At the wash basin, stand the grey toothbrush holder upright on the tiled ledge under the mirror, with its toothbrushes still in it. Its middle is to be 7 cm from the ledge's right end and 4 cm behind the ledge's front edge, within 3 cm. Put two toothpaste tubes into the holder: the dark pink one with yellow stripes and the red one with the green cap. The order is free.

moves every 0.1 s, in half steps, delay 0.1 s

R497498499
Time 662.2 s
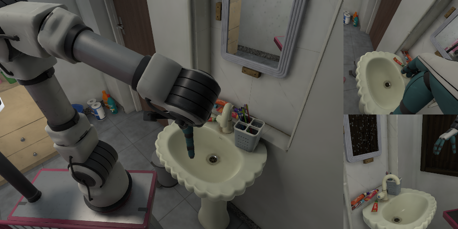C540 R502601348500600500510500599096t515488623i521606624m504606625r487607622e419522353

hold
Ri501500500r500489501
R497496497i502500500m501500500r500458494
Rm502500500r502437467
Rm502500500r503452448
Ri501500500r502481459
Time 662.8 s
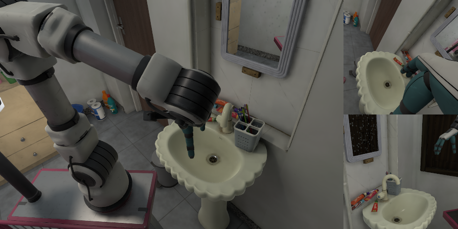C540 R502601348500600500510500599096t515488623i523605624m505606625r489548600e418522353

Rr501497481
Rr500499493
Rt500501500i500499500m500499500r500500495
R509504507502506499500t500512501i500485501m500488500
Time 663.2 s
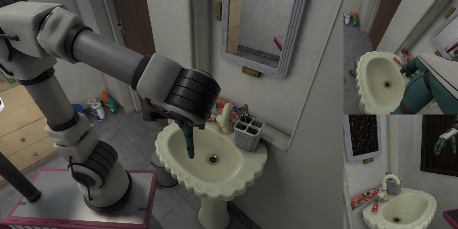C540 R502601348500600500510500599096t515488623i524605624m506606625r490539568e418522353

R523516521506514498500i500485501
R536524533507520495500t500514501i500488500m500488500
R543528539507524495500t500512500i500489500m500488500
R545530541507526495500t500513500i500488500m500488500
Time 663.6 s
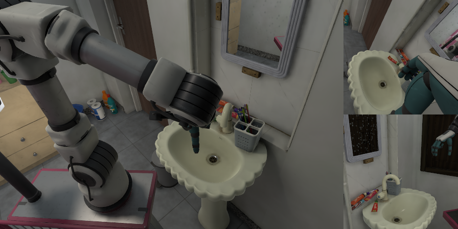C540 R508605354502600503521497598073t515503625i524589625m506592625r490540566e421522353

R547532540509526495500t500513500i500488500m500488500
R546532542509526495500t500511500i500488500m500488500
R546532542509526495500t500510500i500488500m500488500
R547532544509528495500t500509500i500489500m500488500
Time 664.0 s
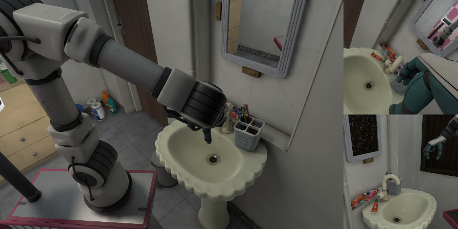C540 R519613363505600508539490591041t515518625i524572626m506576625r490540566e427522352

R547530544508528493500t500510500i500494500
R549532544508528493500t500503500i500497500m500494500
R546530542509526495500t500504500m500496500
R546532542509526495500t500504499i500497499m500497499
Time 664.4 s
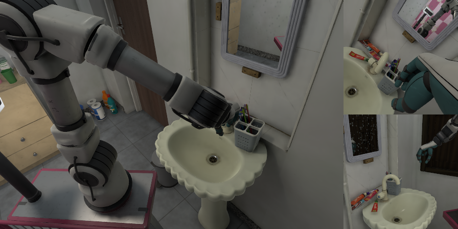C540 R530620374511599512557484581023t515527625i524564626m506565626r490540566e433523353

R548530542508526493500t501515496i499492498m500494497r500500497
R549532544509526495500t500505499i500497499m500497499r500500499
R549536544509524495500t501509498i499496499m500495499r500500498
R546542542505518496500t499493502i501505501m500503502r500500502
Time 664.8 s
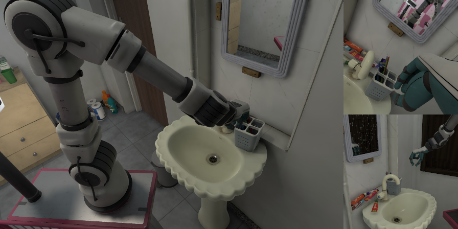C540 R541628383517597516570477568008t516536623i523559624m506560624r490540565e443524354

R545546539503512497500
R544548537503508497500m500504501
R541550536e575524506
R535542530
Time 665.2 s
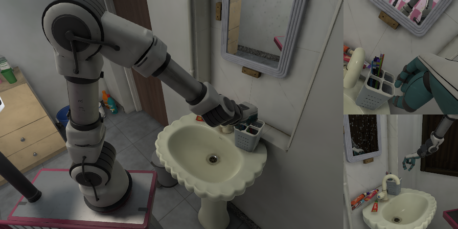C540 R551639392519597516575475561018t515530624i524563625m506563625r490540566e458529356

R527532522
R516520513
hold
R499498498
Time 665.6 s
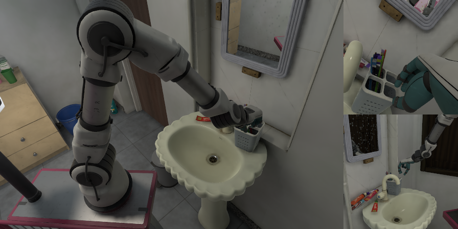C540 R557646397520597516575474561018t515530624i524563625m506563625r490540566e465531357

R497496499
hold
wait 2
R497494497
R496492495
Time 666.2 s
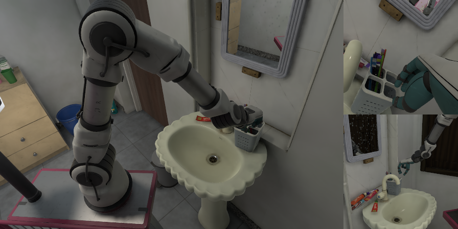C540 R557645397520597517575474561018t515530624i524563625m506563625r490540566e465531357

hold
hold
hold
R500504500501494497500
R504514500503488497500
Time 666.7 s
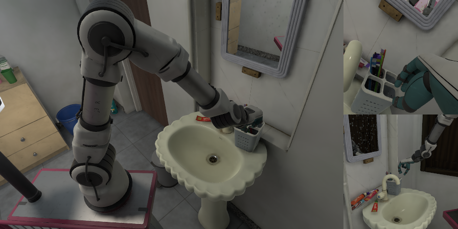C540 R557645396520596517574473562018t515530624i524563625m506563625r490540566e466532357

R507522502505484496500
R508524503506480493500
R508524503506480493500
R507524502507482495500
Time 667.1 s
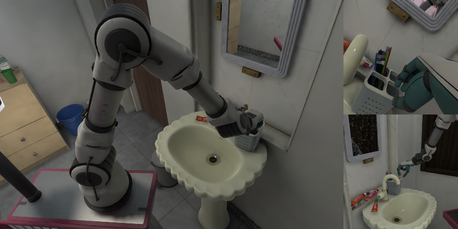C540 R559651398521595523564468570018t515530624i524563625m506563625r490540566e475536356

R503528501505488496500
R502532499501494497500e535522491
R499532498
R499528498
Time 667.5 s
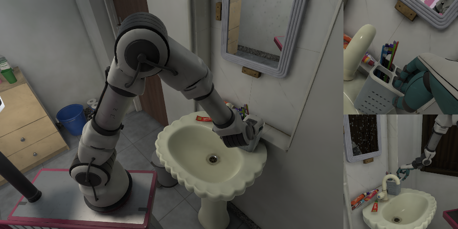C540 R560658398521594526559466574018t515530624i524563625m506563625r490540566e482540354

R497518499
hold
hold
hold
Rt500505500i500496500m500495500
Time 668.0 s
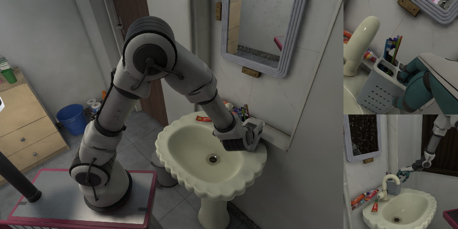C540 R560661398521594526559466573018t515530624i524563625m506563625r490540566e484542354

hold
Rt500505500i500496500m500495500
Rt500505500i500496500m500495500
Rt500504500i500496500m500495500
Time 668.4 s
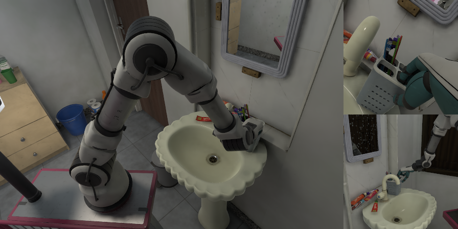C540 R560661398521594526559466573007t515536624i524558625m506557625r490540566e484542354

Rt500504500i500495500m500495500
Rt500505500i500495500m500500499
Rt501500500i499495500m500501499
Rt501508497i499497499m500495498r500500499
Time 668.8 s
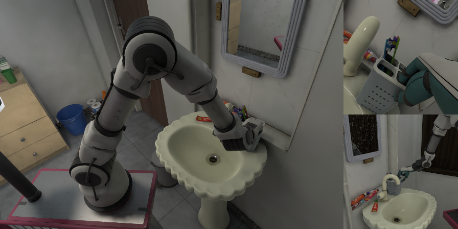C540 R560661398521594526559466573002t515538625i524554626m506556625r490540566e484542354

Rt502520491i497492496m499488495r500500497
Rt504532484i496486493m499484492
Rt505533483i496484492m499483491r500500497
Rr500500497
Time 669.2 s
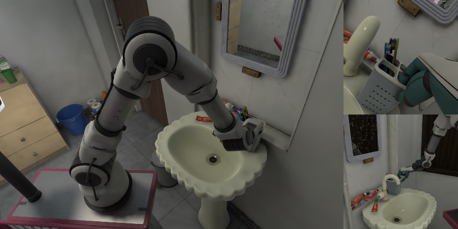C540 R560661398521594526559466574000t514541624i522554625m502552625r490540563e484542354

Rr500500497
Rr500500497
Rt505532483m501485491r500501497
R497496499502500499500
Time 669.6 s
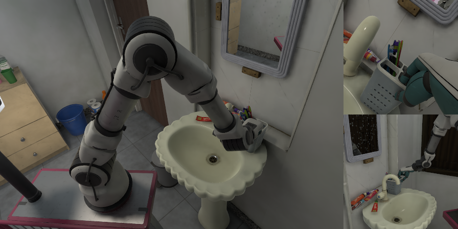C540 R560661398521594526559466574000t514541624i521554625m505552625r490541559e484542354

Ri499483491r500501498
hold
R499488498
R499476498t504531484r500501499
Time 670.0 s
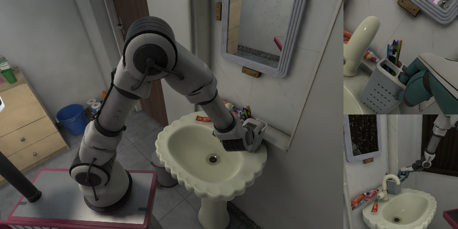C540 R560660398521594527559466573000t515541624i522554625m506552625r490542557e484542354

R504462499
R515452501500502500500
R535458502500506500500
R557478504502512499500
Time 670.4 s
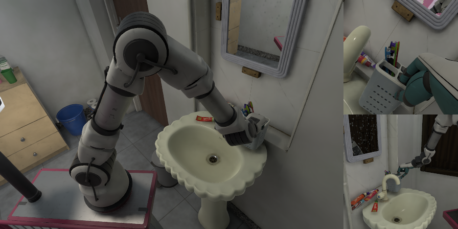C540 R564653398522594526560466572000t515541624i522554625m506552625r490543556e480539355

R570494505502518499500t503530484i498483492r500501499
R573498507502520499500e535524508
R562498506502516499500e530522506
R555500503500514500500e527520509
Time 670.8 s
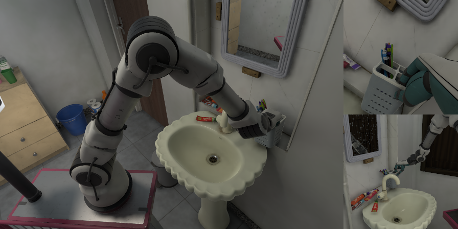C540 R577653400524594524568466565000t515542623i521554625m506553625r490543556e484542356

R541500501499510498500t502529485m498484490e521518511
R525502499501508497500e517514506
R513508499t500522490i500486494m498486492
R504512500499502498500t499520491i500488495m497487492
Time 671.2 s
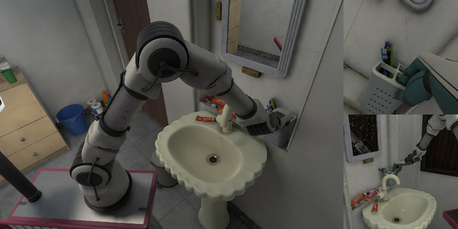C540 R586654400526594523572466560000t516542623i522554625m508553625r490543555e490546358

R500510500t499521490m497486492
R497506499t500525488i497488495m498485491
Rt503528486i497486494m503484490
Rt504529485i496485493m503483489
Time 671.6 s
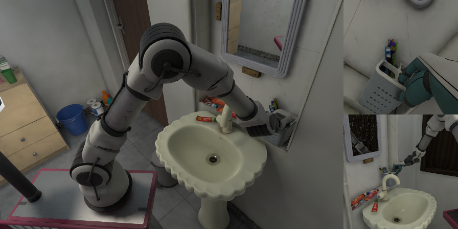C540 R586655400527594522573465559000t513542623i524554625m504553626r490543555e491547358

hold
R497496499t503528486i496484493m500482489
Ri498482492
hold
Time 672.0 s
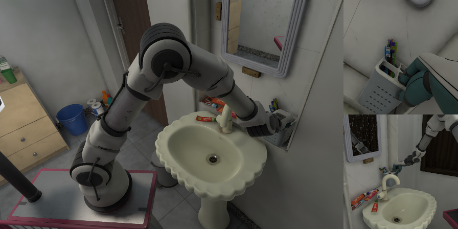C540 R586655400526594522573466560000t514542623i521554625m506554626r490543555e490547358

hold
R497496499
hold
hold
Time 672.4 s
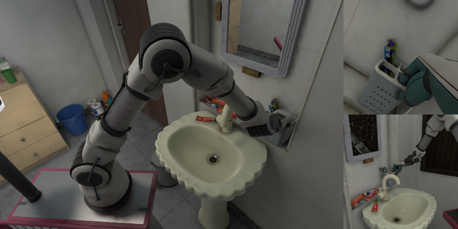C540 R586655400526594522573466560000t514542623i522554625m506554626r490543555e490547358

Rt502527486i498483492m498481488
Rt501520491i499488495m499486492
Rt500506498i498497499m499496498
Rt499499500i496502500m499501500
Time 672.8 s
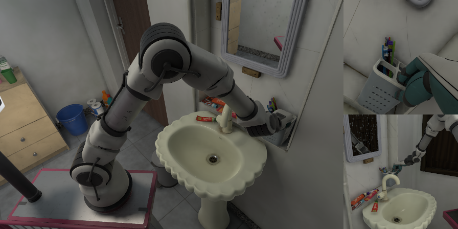C540 R586655400527594522573466560000t515542623i524555625m507554626r490543555e490547358

Rt499497500i498503500m500503500
Rt499495500i500505500m500506500
Rt500491500i500508500m499508499r500498505
Rt500493501i501505500m499506500r500499505
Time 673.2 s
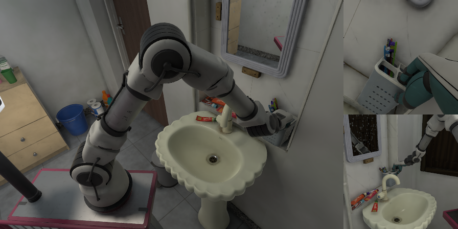C540 R586655400527594522572466560010t514536623i522561625m506560626r490543557e490547358

Rt501496501i501502500m500502500r500499505
Rr500499505
Rr500499505
R497492499r500499504
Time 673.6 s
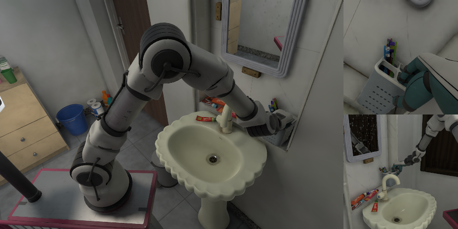C540 R586655400527594522572466560016t515532624i523563625m506563626r490541564e490547358

R497476499
R494456500498500501500
R481442505494502500500
R465436509487504501500
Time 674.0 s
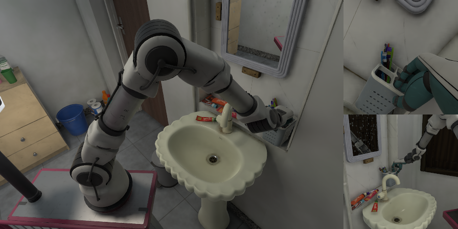C540 R585648401526594520573467560016t515532624i523563625m506563626r490540566e485543359

R454438513482504503500
R449444513480504503500
R454452513482504503500
R463462510486502503500
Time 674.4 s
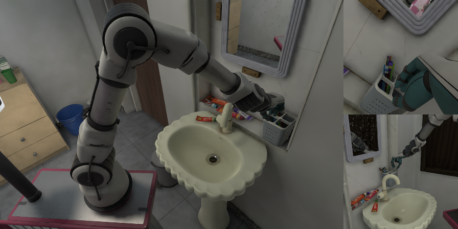C540 R575637403525597506575476561016t515532624i523563625m506562626r490540566e471534360

R479476506492500501500
Re497498493
hold
hold
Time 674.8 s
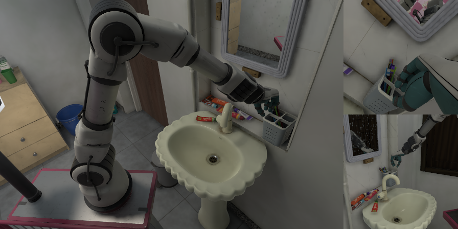C540 R573634404525597502575479562016t515532624i523563625m506562626r490540566e468533359

R497496499500500500500t500499500
Rt500494501i500507502m500496497
Rt500481503i498522503m499484483
Rt500467501i496534500m499482466
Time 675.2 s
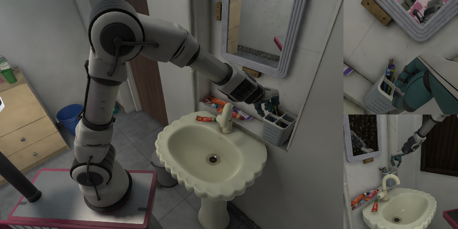C540 R573634404525597502576479562025t515524626i523573628m506555619r490540566e468533359

Rt500465497i493533496m499489463
Rt500476496m501499472
Ri496508497m501501484
Rm501499492
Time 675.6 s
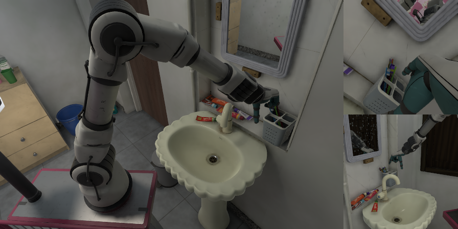C540 R573634404525597502575479562071t515489623i516605624m506545578r490540566e468533359

hold
R496496501t500504501i499491501
R484492521495500498500t501516501i500482502
R473486540489500493500t500515501i500484501
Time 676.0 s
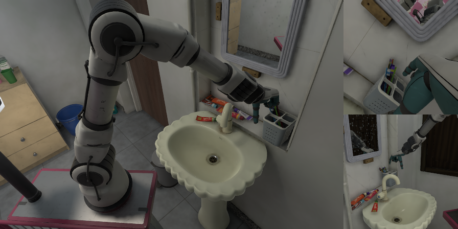C540 R573634405525597502576479562065t515491624i515599625m506543574r490540566e468533360

R469484548488500492500t500511500i500487500
R471486547488500492500t500511500i500488500
R472486545488500492500t500512500i500488500
R472488545489500493500t500511500i500488500
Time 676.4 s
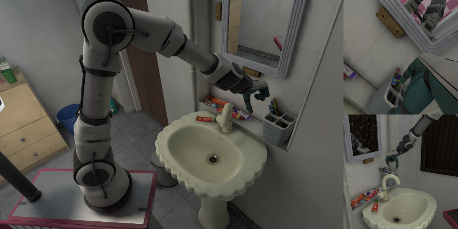C540 R566631416531595493574481564034t515511625i515577625m506543574r490540566e459530372

R473492542489500493500t500510500i500495500
R475494542489500493500t500509500i500495500
R475492542491500493500t500502499i500494499
R477498547488502492500t500502500i500497500
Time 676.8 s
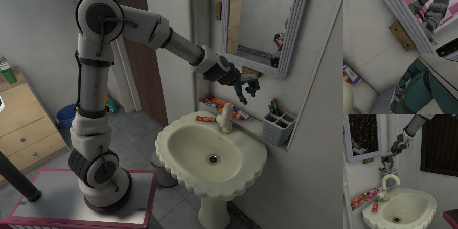C540 R562630425535593486573482566019t515522624i515569625m506543574r490540566e451531386

R474506555486502492500t501508498i501492498m500500499r500500499
R473510559486502492500t502522494i503481494m500500497r500500497
R475518563486502490500t500502500i500499500m500501500r500499500
R474526568485502489500t499494502i498510503r500500501
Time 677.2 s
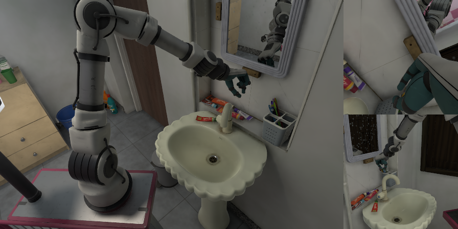C540 R557633437540588476573485566000t516535621i517556622m507543572r490540564e440538406

R477532564486502490500t499490503
R481540558486502492500i499505501
R493546543487502494500
R500550528489502498500
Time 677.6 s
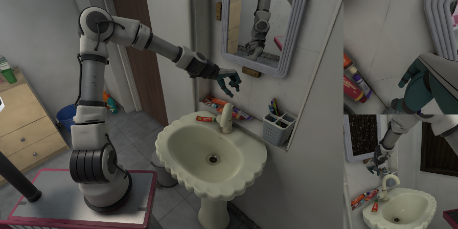C540 R554640448544584467574487566016t515525624i515568626m507544574r490540566e434547422

R507550512492500501500
R511548502493500503500
R515546494493500505500
R518546491494500507500
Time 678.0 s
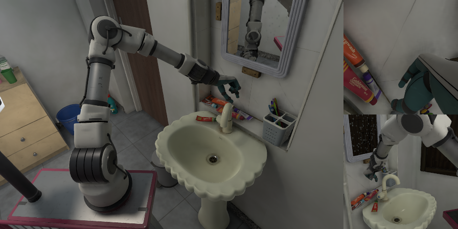C540 R556653450543581461574493567016t515525624i515568626m507544574r490540566e437558432

R519546488496500506500
R517542487496500506500
R514538491496498506500
R510528492
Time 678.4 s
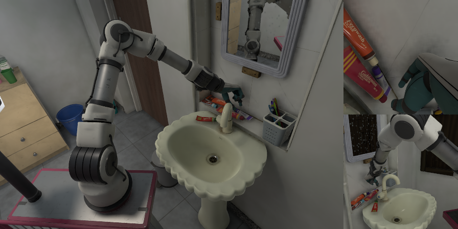C540 R560663448539582458574499567016t515525624i515568626m507544574r490540566e446562434

R504514494499500503500
hold
hold
hold
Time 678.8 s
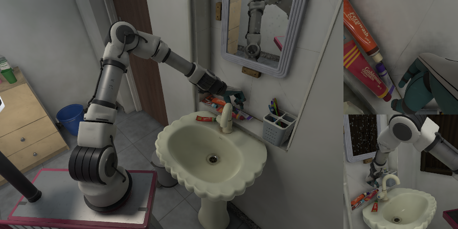C540 R561665448538582457574501567016t515525624i515568626m507544574r490540566e448563434

R505510492
R516524485501498497500
R515530484
R508530488
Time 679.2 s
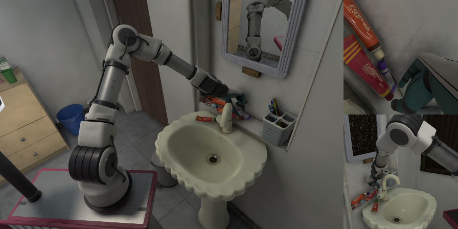C540 R564670446539582458574500568016t515525624i515568626m507544574r490540566e448569438

R505526492
R500522496
R499512498
hold
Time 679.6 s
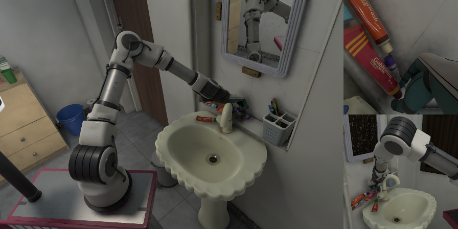C540 R565676445539582458574500568016t515525624i515568626m507544574r490540566e449575442

hold
hold
Rt500505500i500494500
hold
Rt500505500i501494500
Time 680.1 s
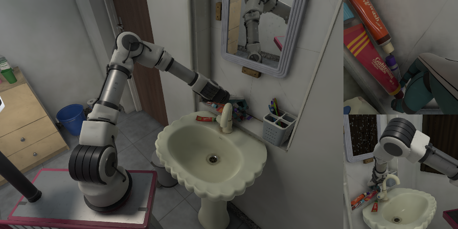C540 R565676445539582458574500568015t515526624i515567626m507544574r490540566e449575442

Rt500504500i501494500
Rt500504500i501494500
Rt500502499i500497499
Rt500503499i500496498m500499498r500500498
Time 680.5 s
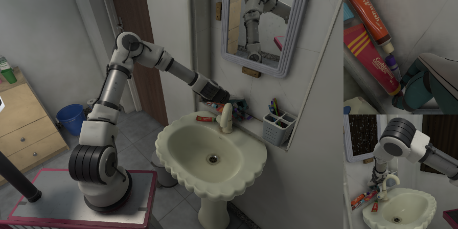C540 R565676445539582458574500568008t515530625i516561626m507544574r490540566e449575442

Ri500497498m500500497r500500497
Rm500500497
Rm500500497r500500498
hold
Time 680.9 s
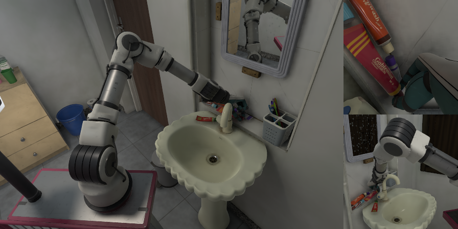C540 R565676445539582458574500568008t515530624i516561625m507544571r490540563e449575442

hold
R496478500
R494460500
R488446502
R482438505
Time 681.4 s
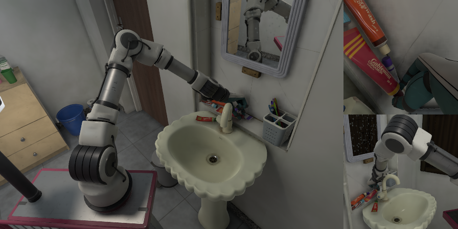C540 R564671445539582458574500568008t515530624i516561625m507544570r490540562e448569438

R473426508
R471420507500502500500
R475414503498504501500e495428431
R482412498498506501500e498434432
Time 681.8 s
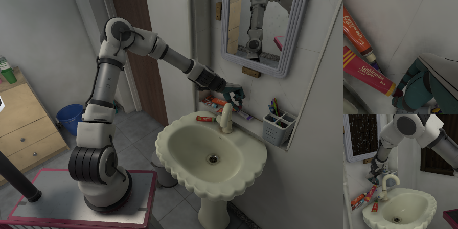C540 R559655447539582457574499567007t515530624i516560625m507544570r490540562e445553425

R489422493499508498500e501450442
R495436491499506498500e502464454
R498462494
R497484499500502500500
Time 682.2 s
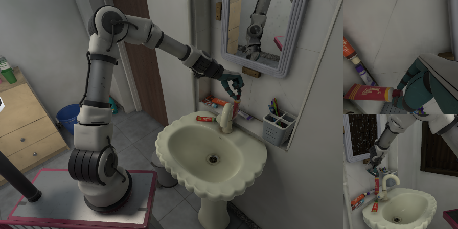C540 R557642446538581455577500564007t515530624i516560625m507544569r490540562e445546416

hold
hold
hold
hold
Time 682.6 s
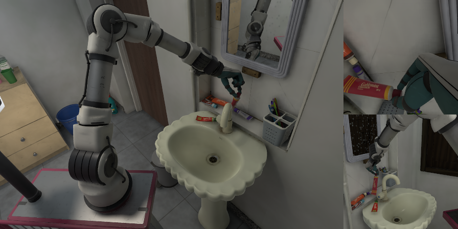C540 R557640446537581455577500563007t515530624i516560625m507544569r490540562e445545415

hold
hold
hold
hold
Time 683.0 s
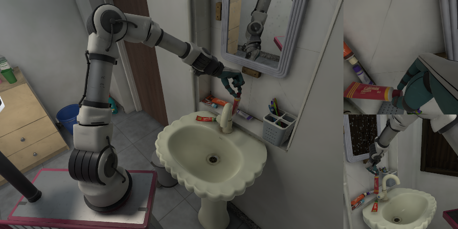C540 R557640446537581455577500563007t515530624i516560625m507544569r490540562e445545416

hold
hold
hold
hold
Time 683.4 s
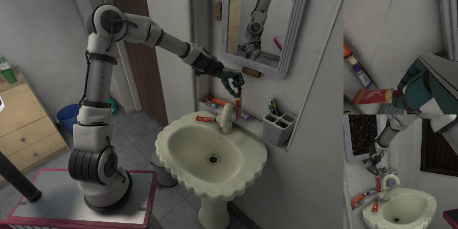C540 R557640446537581455577500563007t515530624i516560625m507544569r490540562e445545416

Rt500504499i500498500
hold
hold
hold
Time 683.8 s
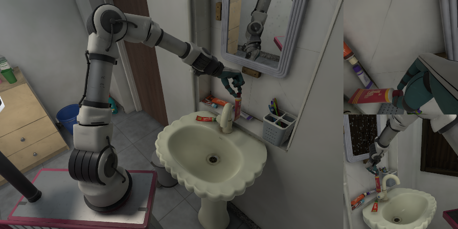C540 R557640446537581455577500563006t515531624i515561626m507544569r490540562e445545416

Ri501496499
hold
hold
hold
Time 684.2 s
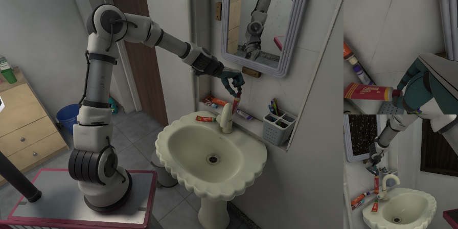C540 R557640446537581455577500563006t515531624i516560626m507544569r490540562e445545416

hold
hold
hold
hold
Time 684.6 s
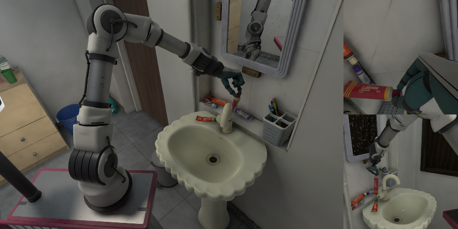C540 R557640446537581455577500563006t515531624i516560626m507544569r490540562e445545416

hold
hold
hold
hold
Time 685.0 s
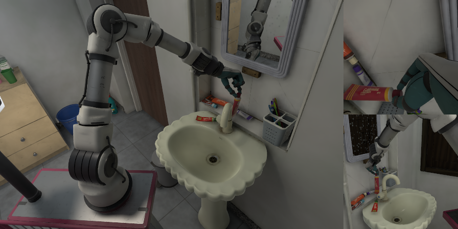C540 R557640446537581455577500563006t515531624i516560626m507544569r490540562e445545416

hold
hold
hold
hold
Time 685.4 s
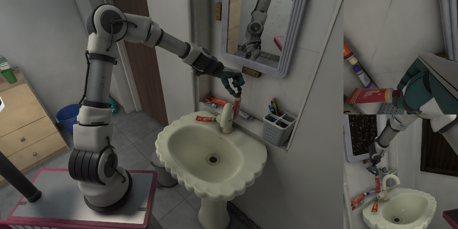C540 R557640446537581455577500563006t515531624i516560626m507544569r490540562e445545416

hold
hold
hold
hold
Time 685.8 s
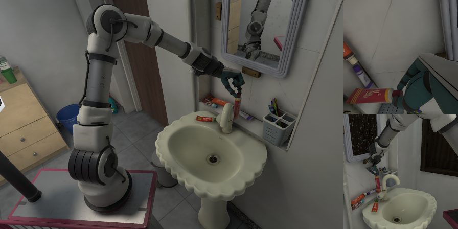C540 R557640446537581455577500563006t515531624i516560626m507544569r490540562e445545416

hold
hold
hold
hold
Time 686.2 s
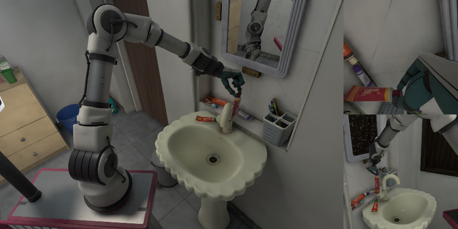C540 R557640446537581455577500563006t515531624i516560626m507544569r490540562e445545416

hold
hold
hold
hold
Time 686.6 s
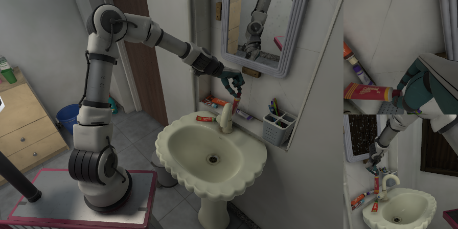C540 R557640446537581455577500563006t515531624i516560626m507544569r490540562e445545416

hold
hold
hold
hold
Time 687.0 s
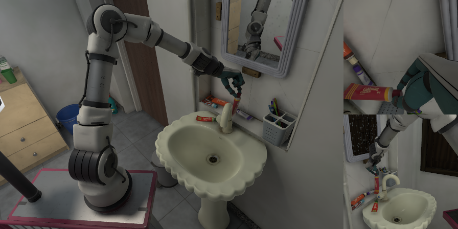C540 R557640446537581455577500563006t515531624i516560626m507544569r490540562e445545416

hold
hold
hold
hold
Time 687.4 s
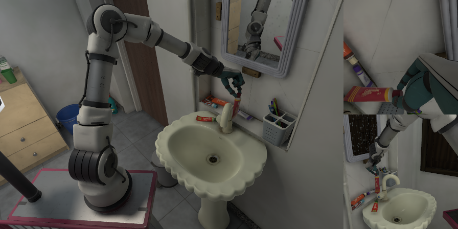C540 R557640446537581455577500563006t515531624i516560626m507544569r490540562e445545416

hold
hold
hold
R502486493497494499500
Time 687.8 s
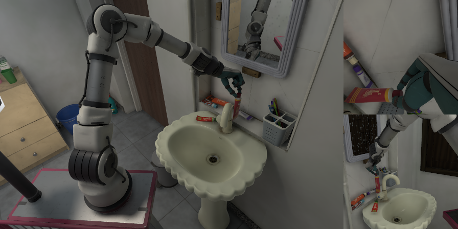C540 R557640446537581455577500563006t515531624i516560626m507544569r490540562e445545416

R503476486496490495500
R506468481495486493500
R506464481495480493500
R510456475495476491500
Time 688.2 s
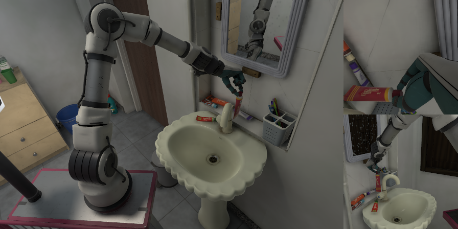C540 R559636443544578456572499570006t515531624i516560626m507544569r490540562e443542412

R510450470494474489500
R511446468493472488500
R513446467491472488500
R513444467491470488500
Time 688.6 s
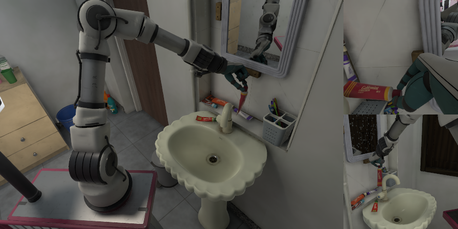C540 R562626438558572462556498583006t515531624i516560626m507544569r490540562e438539410

R514444465493470488500t501504499
R516450464493472488500
R524454457494474489500
R535462450495476491500
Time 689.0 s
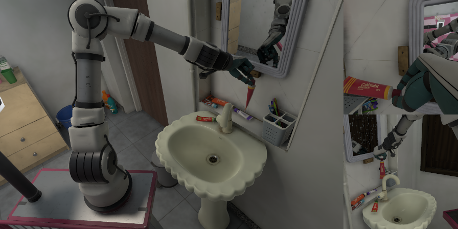C540 R567615431571565472537499593006t516531624i516560626m507544569r490540562e437538408

R541470446495478493500
R544480447498482494500
R546486446500484496500
R545490449500486496500
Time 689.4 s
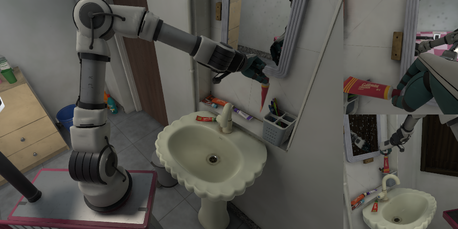C540 R576610420577561482523500597006t516531624i516560626m507544569r490540562e446539405

R544492447499488496500
R539492455499490498500
R533494462501490497500
R524500472
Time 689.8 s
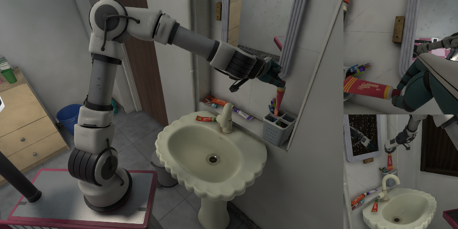C540 R586609411580559489514500599006t516531624i516560626m507544569r490540562e457541403

R519506476499496498500
R513508482500498500500
R511508485
R505504492
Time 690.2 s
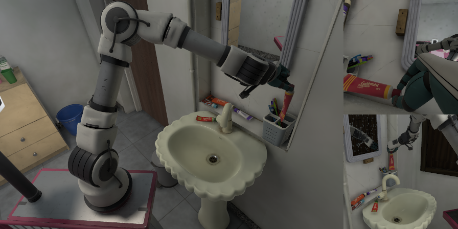C540 R590611407580559491511500599006t516531624i516560626m507544569r490540562e462543403

hold
hold
Rt499503499
hold
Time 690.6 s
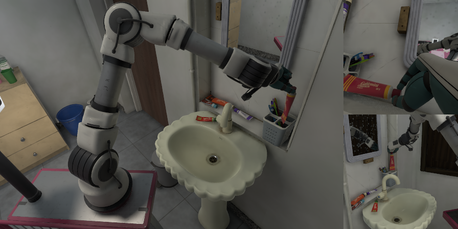C540 R591612406580559491511500599006t516531624i516560626m507544569r490540562e462544404

hold
hold
hold
hold
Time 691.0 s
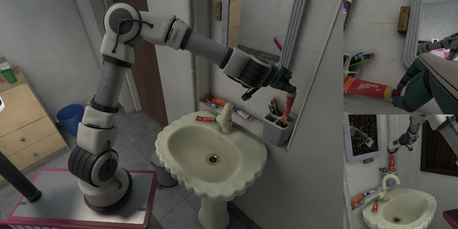C540 R591612406580559491511500599006t516531624i516560626m507544569r490540562e462544404

hold
hold
hold
hold
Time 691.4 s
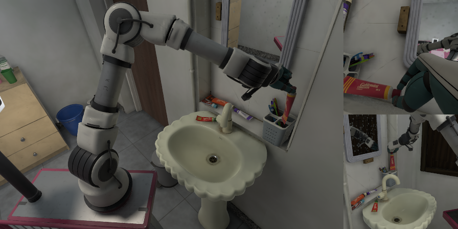C540 R591612406580559491511500599006t516531624i516560626m507544569r490540562e462544404

R497500497500498500500
R496506495500496500500
R498508494500496500500
R499506496500496500500
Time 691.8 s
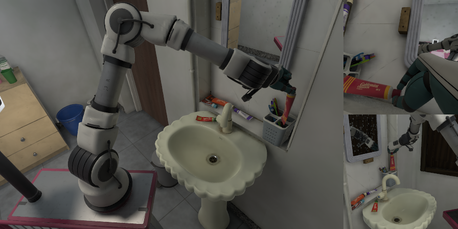C540 R591613406580559492509500600006t516531624i516560626m507544569r490540562e464544403

R497506499
R497508499
R497508499
R497508499
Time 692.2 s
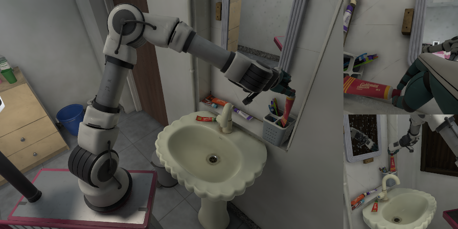C540 R591615406580559494508500600006t516531624i516560626m507544569r490540562e465545404

R497506497
R497506497
R497506497502500499500
R497506499
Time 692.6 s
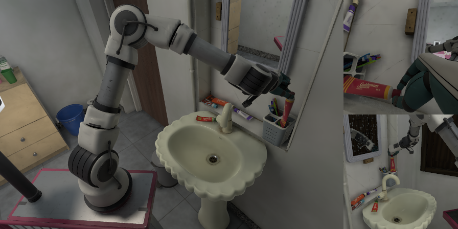C540 R591618406580559494508500600006t516531624i516560626m507544569r490540562e466546405

R499504498
hold
hold
hold
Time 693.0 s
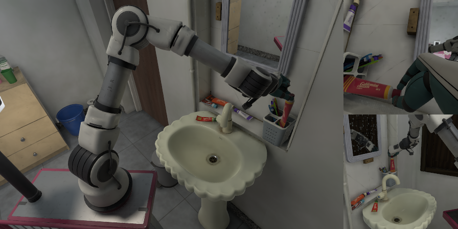C540 R591619406580559494508499600006t516531624i516560626m507544569r490540562e466546405

hold
hold
hold
hold
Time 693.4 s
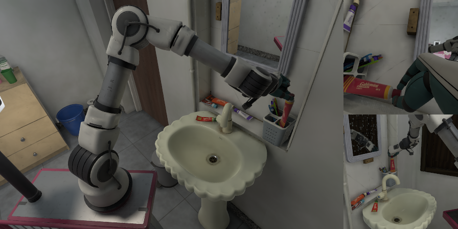C540 R591619406580559494508499600006t516531624i516560626m507544569r490540562e466546405

hold
hold
hold
hold
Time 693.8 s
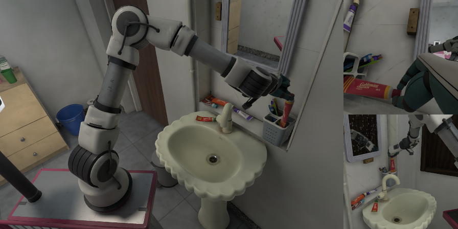C540 R591619406580559494508499600006t516531624i516560626m507544569r490540562e466546405

R495510498502500499500e506522528
R494526496504500499500e514542553
R495540498504502499500e520560565
R496544495504502500500e524566564
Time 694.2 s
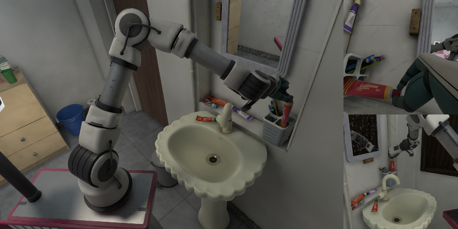C540 R591623406581559495508498600006t516531624i516560626m507544569r490540562e468554414

R496550495504500500500e526570558
R499548496504500499500e527570550
R497548499e525564542
R497540497502500499500e521554533
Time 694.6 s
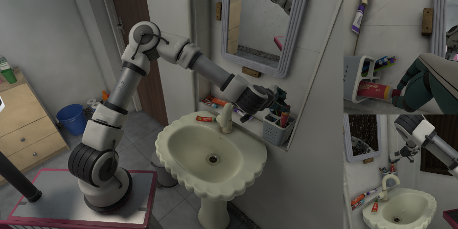C540 R590633405581559496508495600006t516531624i516560626m507544569r490540562e472565423

R497532497e517544523
R499524496501500497500e513534517
Re508520510
hold
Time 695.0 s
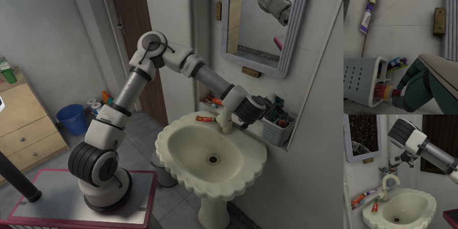C540 R590642405581558497508494599006t516531624i516560626m507544569r490540562e476575428

R497496499
hold
hold
hold
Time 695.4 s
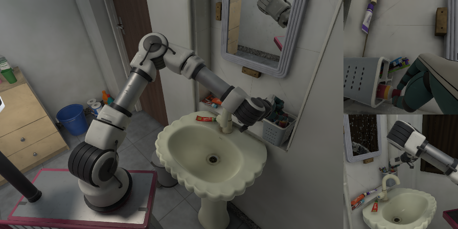C540 R590642405581558497508494599006t516531624i516560626m507544569r490540562e476575429

Rt500502500i500498500
Rt499500500i500499500
Rt500498500i500502500
Rt500496500i500504500
Rt500493500i499509500m500500501r500500501
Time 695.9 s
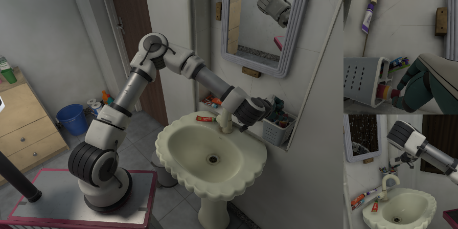C540 R590642405581558497508494599009t516529624i516562626m507544569r490540562e476575429

Rt500496500i499507500m500500502r500500502
Rr500500503
Rm500500502
Rm500500502r500500502
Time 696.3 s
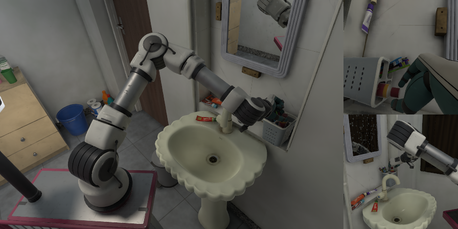C540 R590642405581558497508494599017t515525624i515569626m507544572r490540565e476575429

Rm500500502
R491484499m499500502e495506508
R477464500e479516525
R459452511501502502500m500500501e458522542
R445448525500504504500e436504541
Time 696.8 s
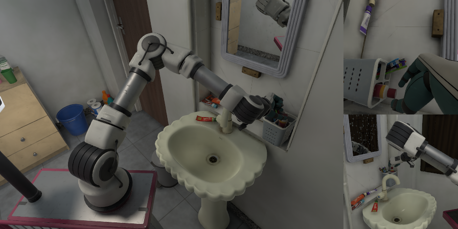C540 R587637406581558497508494599017t515525624i515569626m506543574r490540566e471577433

R433456543498506507500e415484535
R428474557497508510500e403480531
R424484570498508511500e394484530
R423486572498508511500
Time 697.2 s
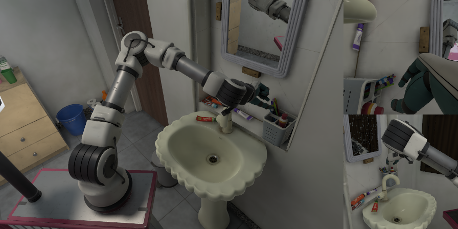C540 R573630416577563492513496599017t515525624i515569626m506543574r490540566e450573440

R420488571498510511500
R420490571499510513500
R419496569499510513500
R422504566501510513500
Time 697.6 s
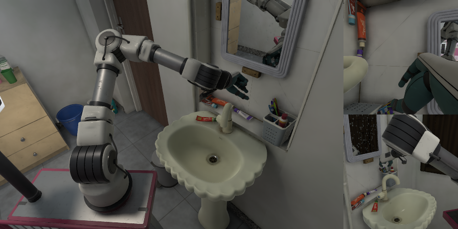C540 R556629431570570486521499598017t515525624i515569626m506543574r490540566e427571443

R420512567502510512500e407490492
R418518565502512512500
R420524560502512512500
R423532557502510512500
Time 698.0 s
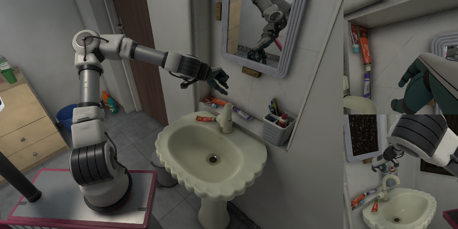C540 R541632444563575482528500596017t515525624i515569626m506543574r490540566e412570442

R435546548504510511500
R453562535504508509500
R477574519
R494580507
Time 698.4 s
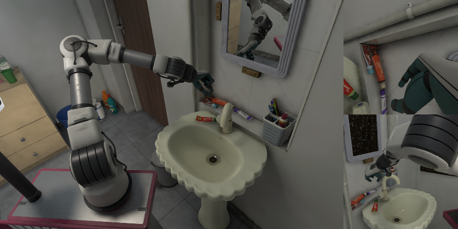C540 R527645455555581479535500594017t515525624i515569626m506543574r490540566e400577444

R504582499
R507576495
R505566496
R504550494
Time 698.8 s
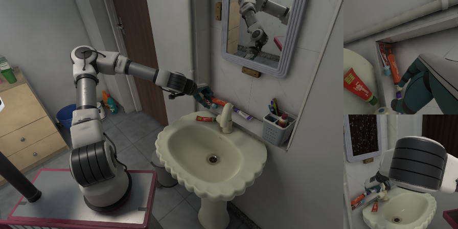C540 R527663455555581479535500594017t515525624i515569626m506543574r490540566e403591451

R503532497
hold
hold
hold
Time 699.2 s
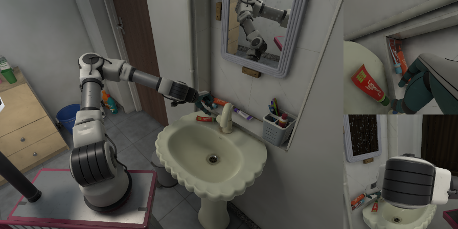C540 R528669455555581479535500594017t515525624i515569626m506543574r490540566e404595453

R507510495
R516524492500496500500
R521530488
R519528488502496499500
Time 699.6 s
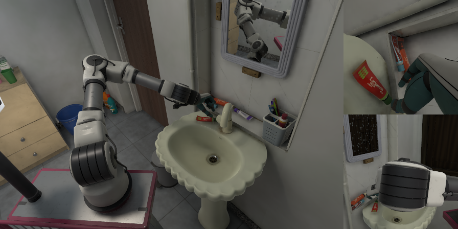C540 R531674454555581480533500594017t515525624i515569626m506543574r490540566e408600455

R514528491
R512526491500498500500
R507522491
R503518492
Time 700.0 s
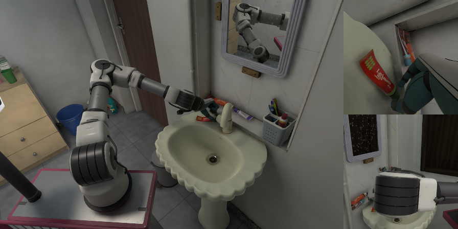C540 R534680452555581481532500595017t515525624i515569626m506543574r490540566e412606457

R502510495
hold
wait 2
Rt500504500i500493499
hold
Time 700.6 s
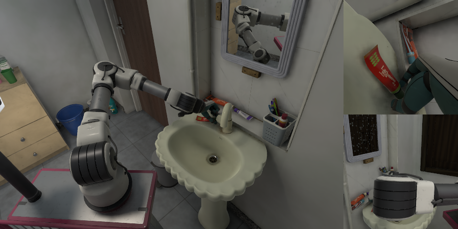C540 R535682452555581481532500595016t515525624i515569626m506543574r490540566e413608458

Rt499504500i500494500
Rt499504500i500496500
Ri501496500
Rt500501500i500499500
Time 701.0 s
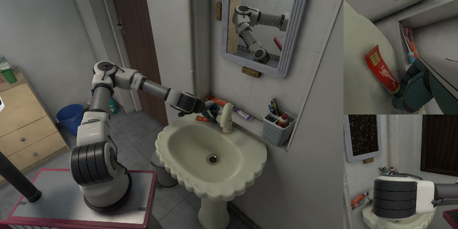C540 R535682452555581481532500595008t515530624i515562626m506543574r490540566e413608458

Ri500497499m500500499r500500499
Rm500500498r500500498
Rt501503499
Rm500500498r500500498
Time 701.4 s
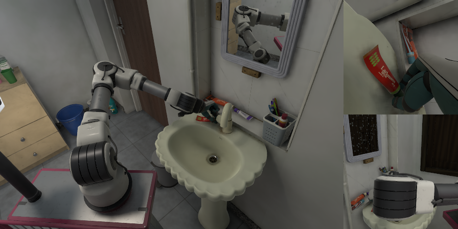C540 R535682452555581481532500595008t515529624i515561625m507544573r490540564e413608458

hold
Rt500503500
hold
R494488500
R487474501
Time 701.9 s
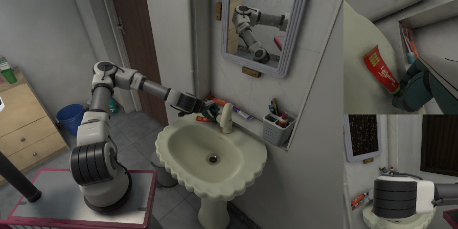C540 R535682452555581481532500595008t515530625i515561625m507544572r490540563e413607458

R484460502501500502500
R484448504501500504500
R484436504503498507500
R486424503505498513500
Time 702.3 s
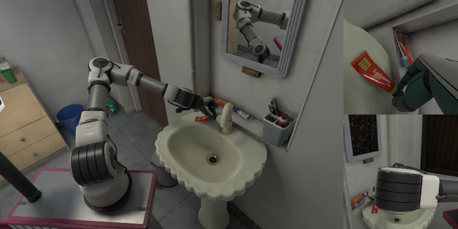C540 R532673453554582482532500595008t515530625i515561625m507544572r490540563e410597455

R494416502505500513500
R504414505504500509500
R515414507502500506500
R524420506
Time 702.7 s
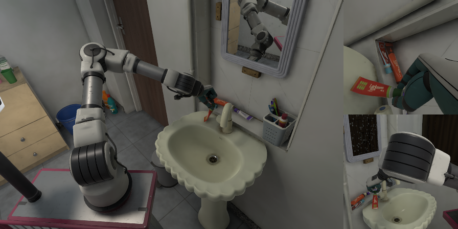C540 R531656454547587485531500595007t515530625i515561625m507544572r490540563e413579447

R526428505
R523436504
R516454503
R506476500
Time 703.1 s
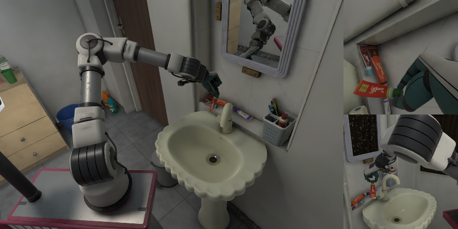C540 R537642455547587485531500595007t515530625i515561625m507544572r490540563e416572443

hold
hold
R497498499
hold
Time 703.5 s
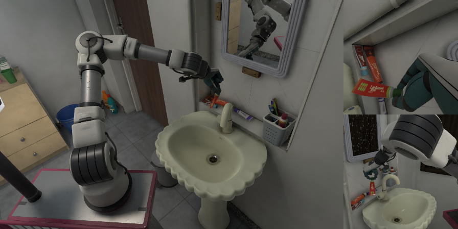C540 R538641455547587485531500595007t515530625i515561625m507544572r490540563e416571443

hold
R497498499
R496498501
hold
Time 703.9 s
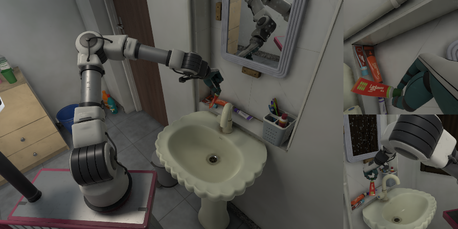C540 R537641456547587485531500595007t515530625i515561625m507544572r490540563e416572443

R497496499
hold
hold
hold
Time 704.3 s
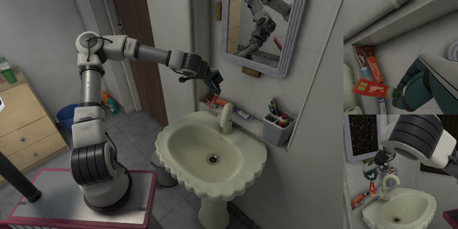C540 R537641456547587485531500595007t515530625i515561625m507544572r490540563e416572443

hold
hold
hold
hold
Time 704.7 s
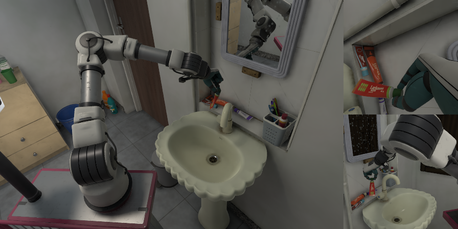C540 R537641456547587485531500595007t515530625i515561625m507544572r490540563e416572443

hold
hold
hold
hold
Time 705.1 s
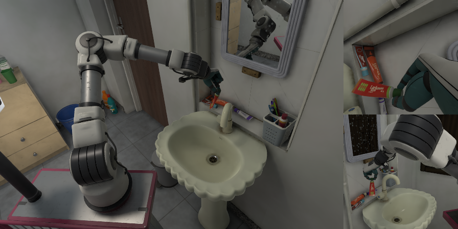C540 R537641456547587485531500595007t515530625i515561625m507544572r490540563e416572443

R512488491497498493500
R528478483496498484500t500506498i501495499m500500498r500500499
R538470477493496477500m500500497r500501498
R545466472491496471500t500506498i501494499m500500497r500501498
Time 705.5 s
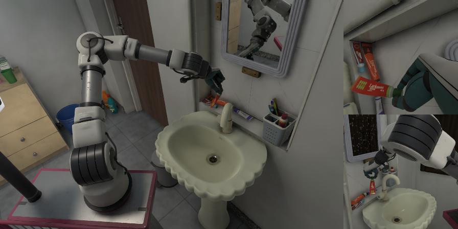C540 R542638454553583484530499595007t515531624i516561625m507544570r490541562e417573444

R556462462491494469500m500500497r500501498
R564458450491492469500r500500498
R567456434495492474500
R564458426497492480500
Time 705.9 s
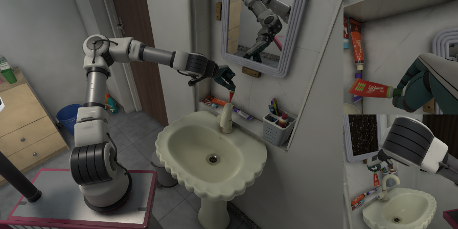C540 R555630445571568482525500597007t515531624i516560626m507544567r490541560e425577447

R558462422499494487500
R554466424503496490500
R546474429510498492500
R542478431514502492500
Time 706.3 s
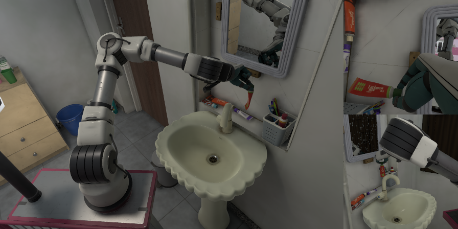C540 R568623429577562485521497598007t515531624i516560626m507544567r490541559e440574444

R540482431519506495500
R537484435522508496500e562494478
R532488443520508497500e552496480
R527492453518508495500
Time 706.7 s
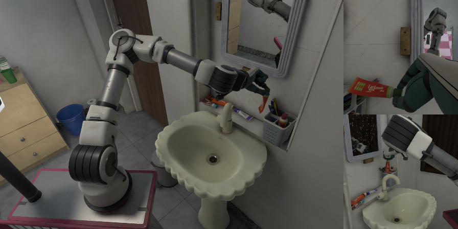C540 R578620416579561491525482595007t515531624i516560626m507544567r490541559e453572439

R523496466511506496500
R517504478506502498500
R516508485
R515510490
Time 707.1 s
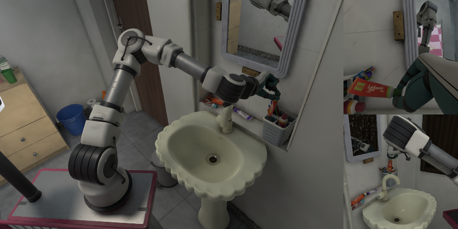C540 R583621409580560492528475593007t515531624i516560626m507544567r490541559e459573436

hold
R501500497t502506499m500500499
hold
hold
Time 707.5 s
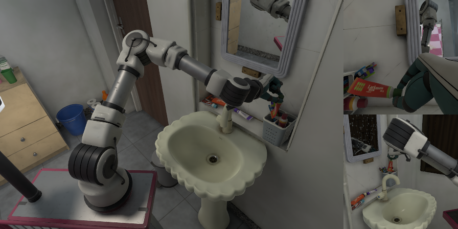C540 R585622409580560493528475593007t515531624i516560626m507544567r490541559e461574436

hold
hold
R497494499
hold
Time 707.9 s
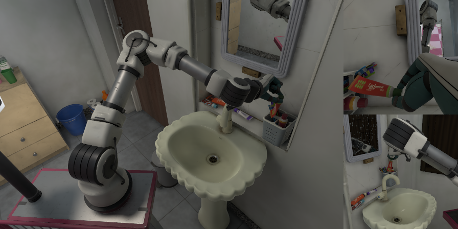C540 R585622409580560493527475593007t516531624i516560626m507544566r490541559e461574436

hold
hold
hold
R501500497502498499500
R503504497502496499500
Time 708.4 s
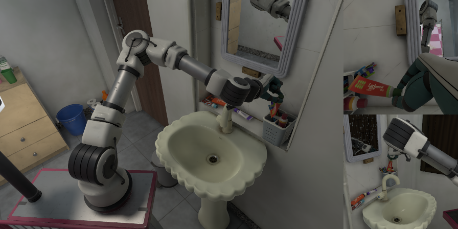C540 R585622409580560493527475593007t516531624i516560626m507544566r490541559e462574436

R503508497
R500508496500498500500
R499508496
R498506494
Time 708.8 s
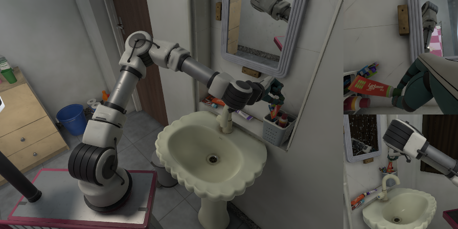C540 R586625408580560495525474593007t516531624i516560626m507544566r490541559e464575436

R496506495
R497504493
R496504491t499506498
R496504491
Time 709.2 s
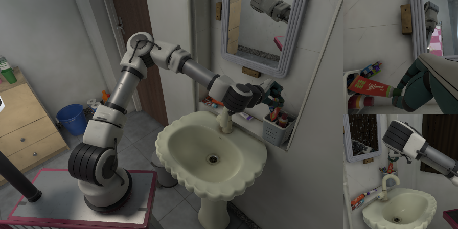C540 R586627407580560495525474593007t516531624i516560626m507544566r490541559e465576436

R497504493498500501500
R499504496496500500500
R498504501496500500500
R498506505496500500500
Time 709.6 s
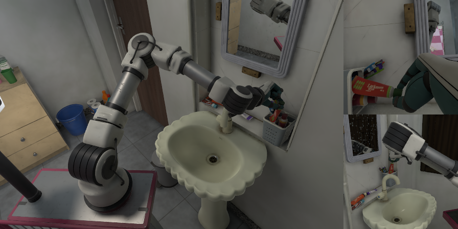C540 R586628407580560493525477594007t515531624i516560626m507544566r490541559e465577436

R498504507494500500500
R498502505
R498498501
Rt502506499
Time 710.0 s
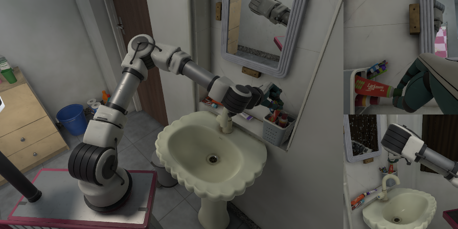C540 R586630408580560492525479595007t515531624i516560626m507544566r490541559e465578438

hold
hold
hold
hold
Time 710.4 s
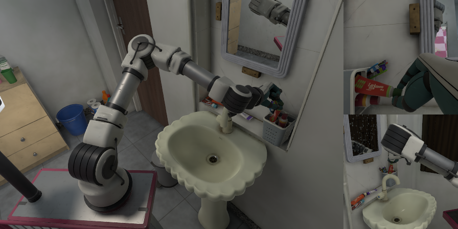C540 R586630408580560492525479595007t516531624i516560626m507544566r490541559e465578438

R495506504496500500500
R495518510490500497500
R495528515485500495500
R495534515483498496500
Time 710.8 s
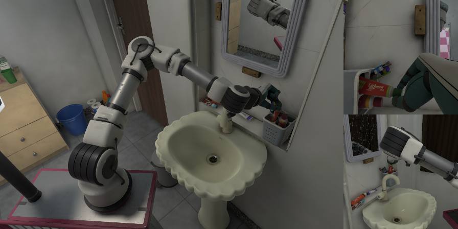C540 R585633410581558489525484595007t516531624i516560626m507544566r490541559e464580439

R494538513486494497500
R494540507490492497500e509556522
R494542502493488498500e519572521
R496540501496486500500e524558512
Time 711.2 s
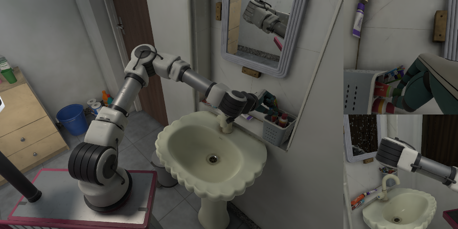C540 R585643412583555488519493598007t516531624i516560626m507544566r490541559e464594445

R497532499498488501500e524534502
R497524499498490501500t499506498
R497510497
R497502499500498500500
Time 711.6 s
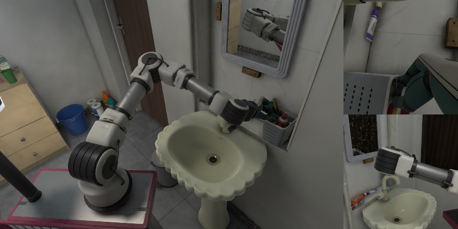C540 R585649412583555493512495599007t515531624i516560626m507544566r490541559e468599445

R497496499
hold
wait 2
Rt500503499i500497499
Rt500500501i500499500
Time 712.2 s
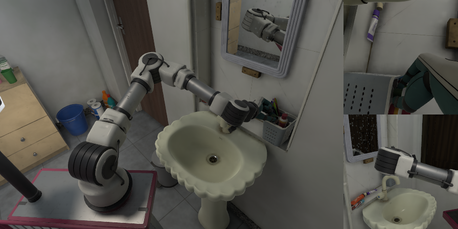C540 R585649413583555493512494599007t515531624i516560626m507544566r490541559e468599445

Rt500498500i500502500
Rt500497500i500504500
hold
Rt500499500i499504500m500500501r500500501
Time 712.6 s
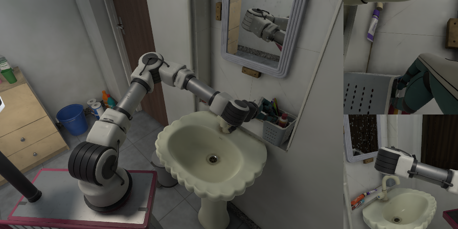C540 R585649413583555493512494599012t514527624i516564626m507544566r490541559e468599445

Rt500501500m500501503r500499504
Ri500501500m500501504r500499505
Rm499501504r500499504
Rr500500503
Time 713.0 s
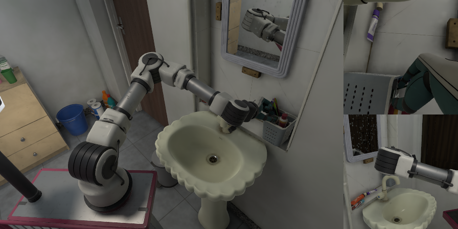C540 R585649413583555493512494599013t515528624i515566626m507545569r490540564e468599445

R496488500m500500502
R493474498m500500502
R488460496
R478448493m500499501
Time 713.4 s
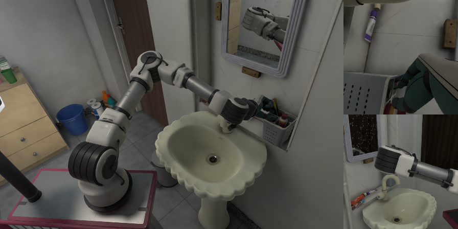C540 R583645413583555493512494599012t515528624i516566626m506545573r490540566e466596445

R465438487m500499501
R454434481
R447432477m500500501
R447436477m500500501
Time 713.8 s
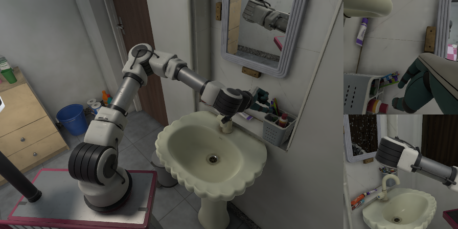C540 R575631409583555493512494599012t515528624i516566626m506544574r490540566e459586444

R452442480
R461452481
R471466485
R485482495
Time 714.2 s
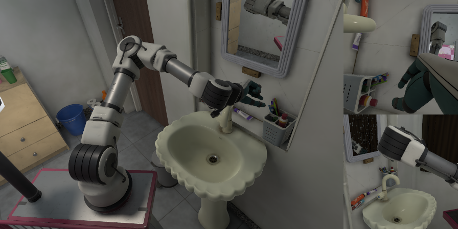C540 R566622406583555493512494599012t515528624i516566626m506544574r490540566e452579443

hold
hold
R499498496
hold
hold
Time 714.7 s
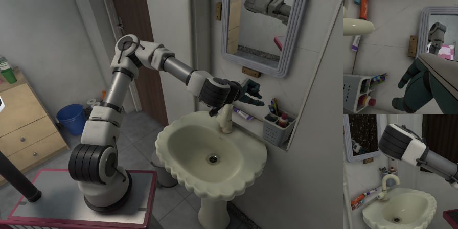C540 R566621405583555493512494599012t515528624i516566626m506544574r490540566e452579443

R497496499
hold
hold
hold
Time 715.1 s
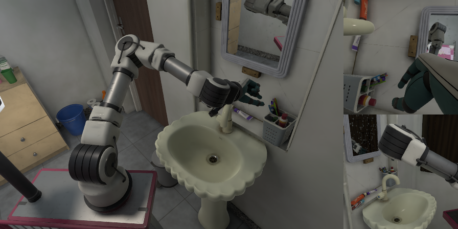C540 R566621406583555493512494599012t515528624i516566626m506544574r490540566e452579443

hold
hold
hold
hold
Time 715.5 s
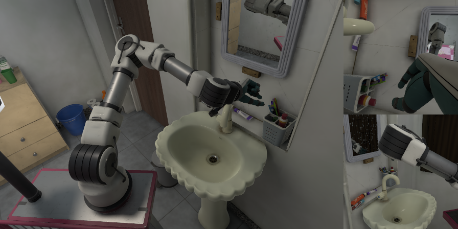C540 R566621406583555493512494599012t515528624i516566626m506544574r490540566e452579443

done
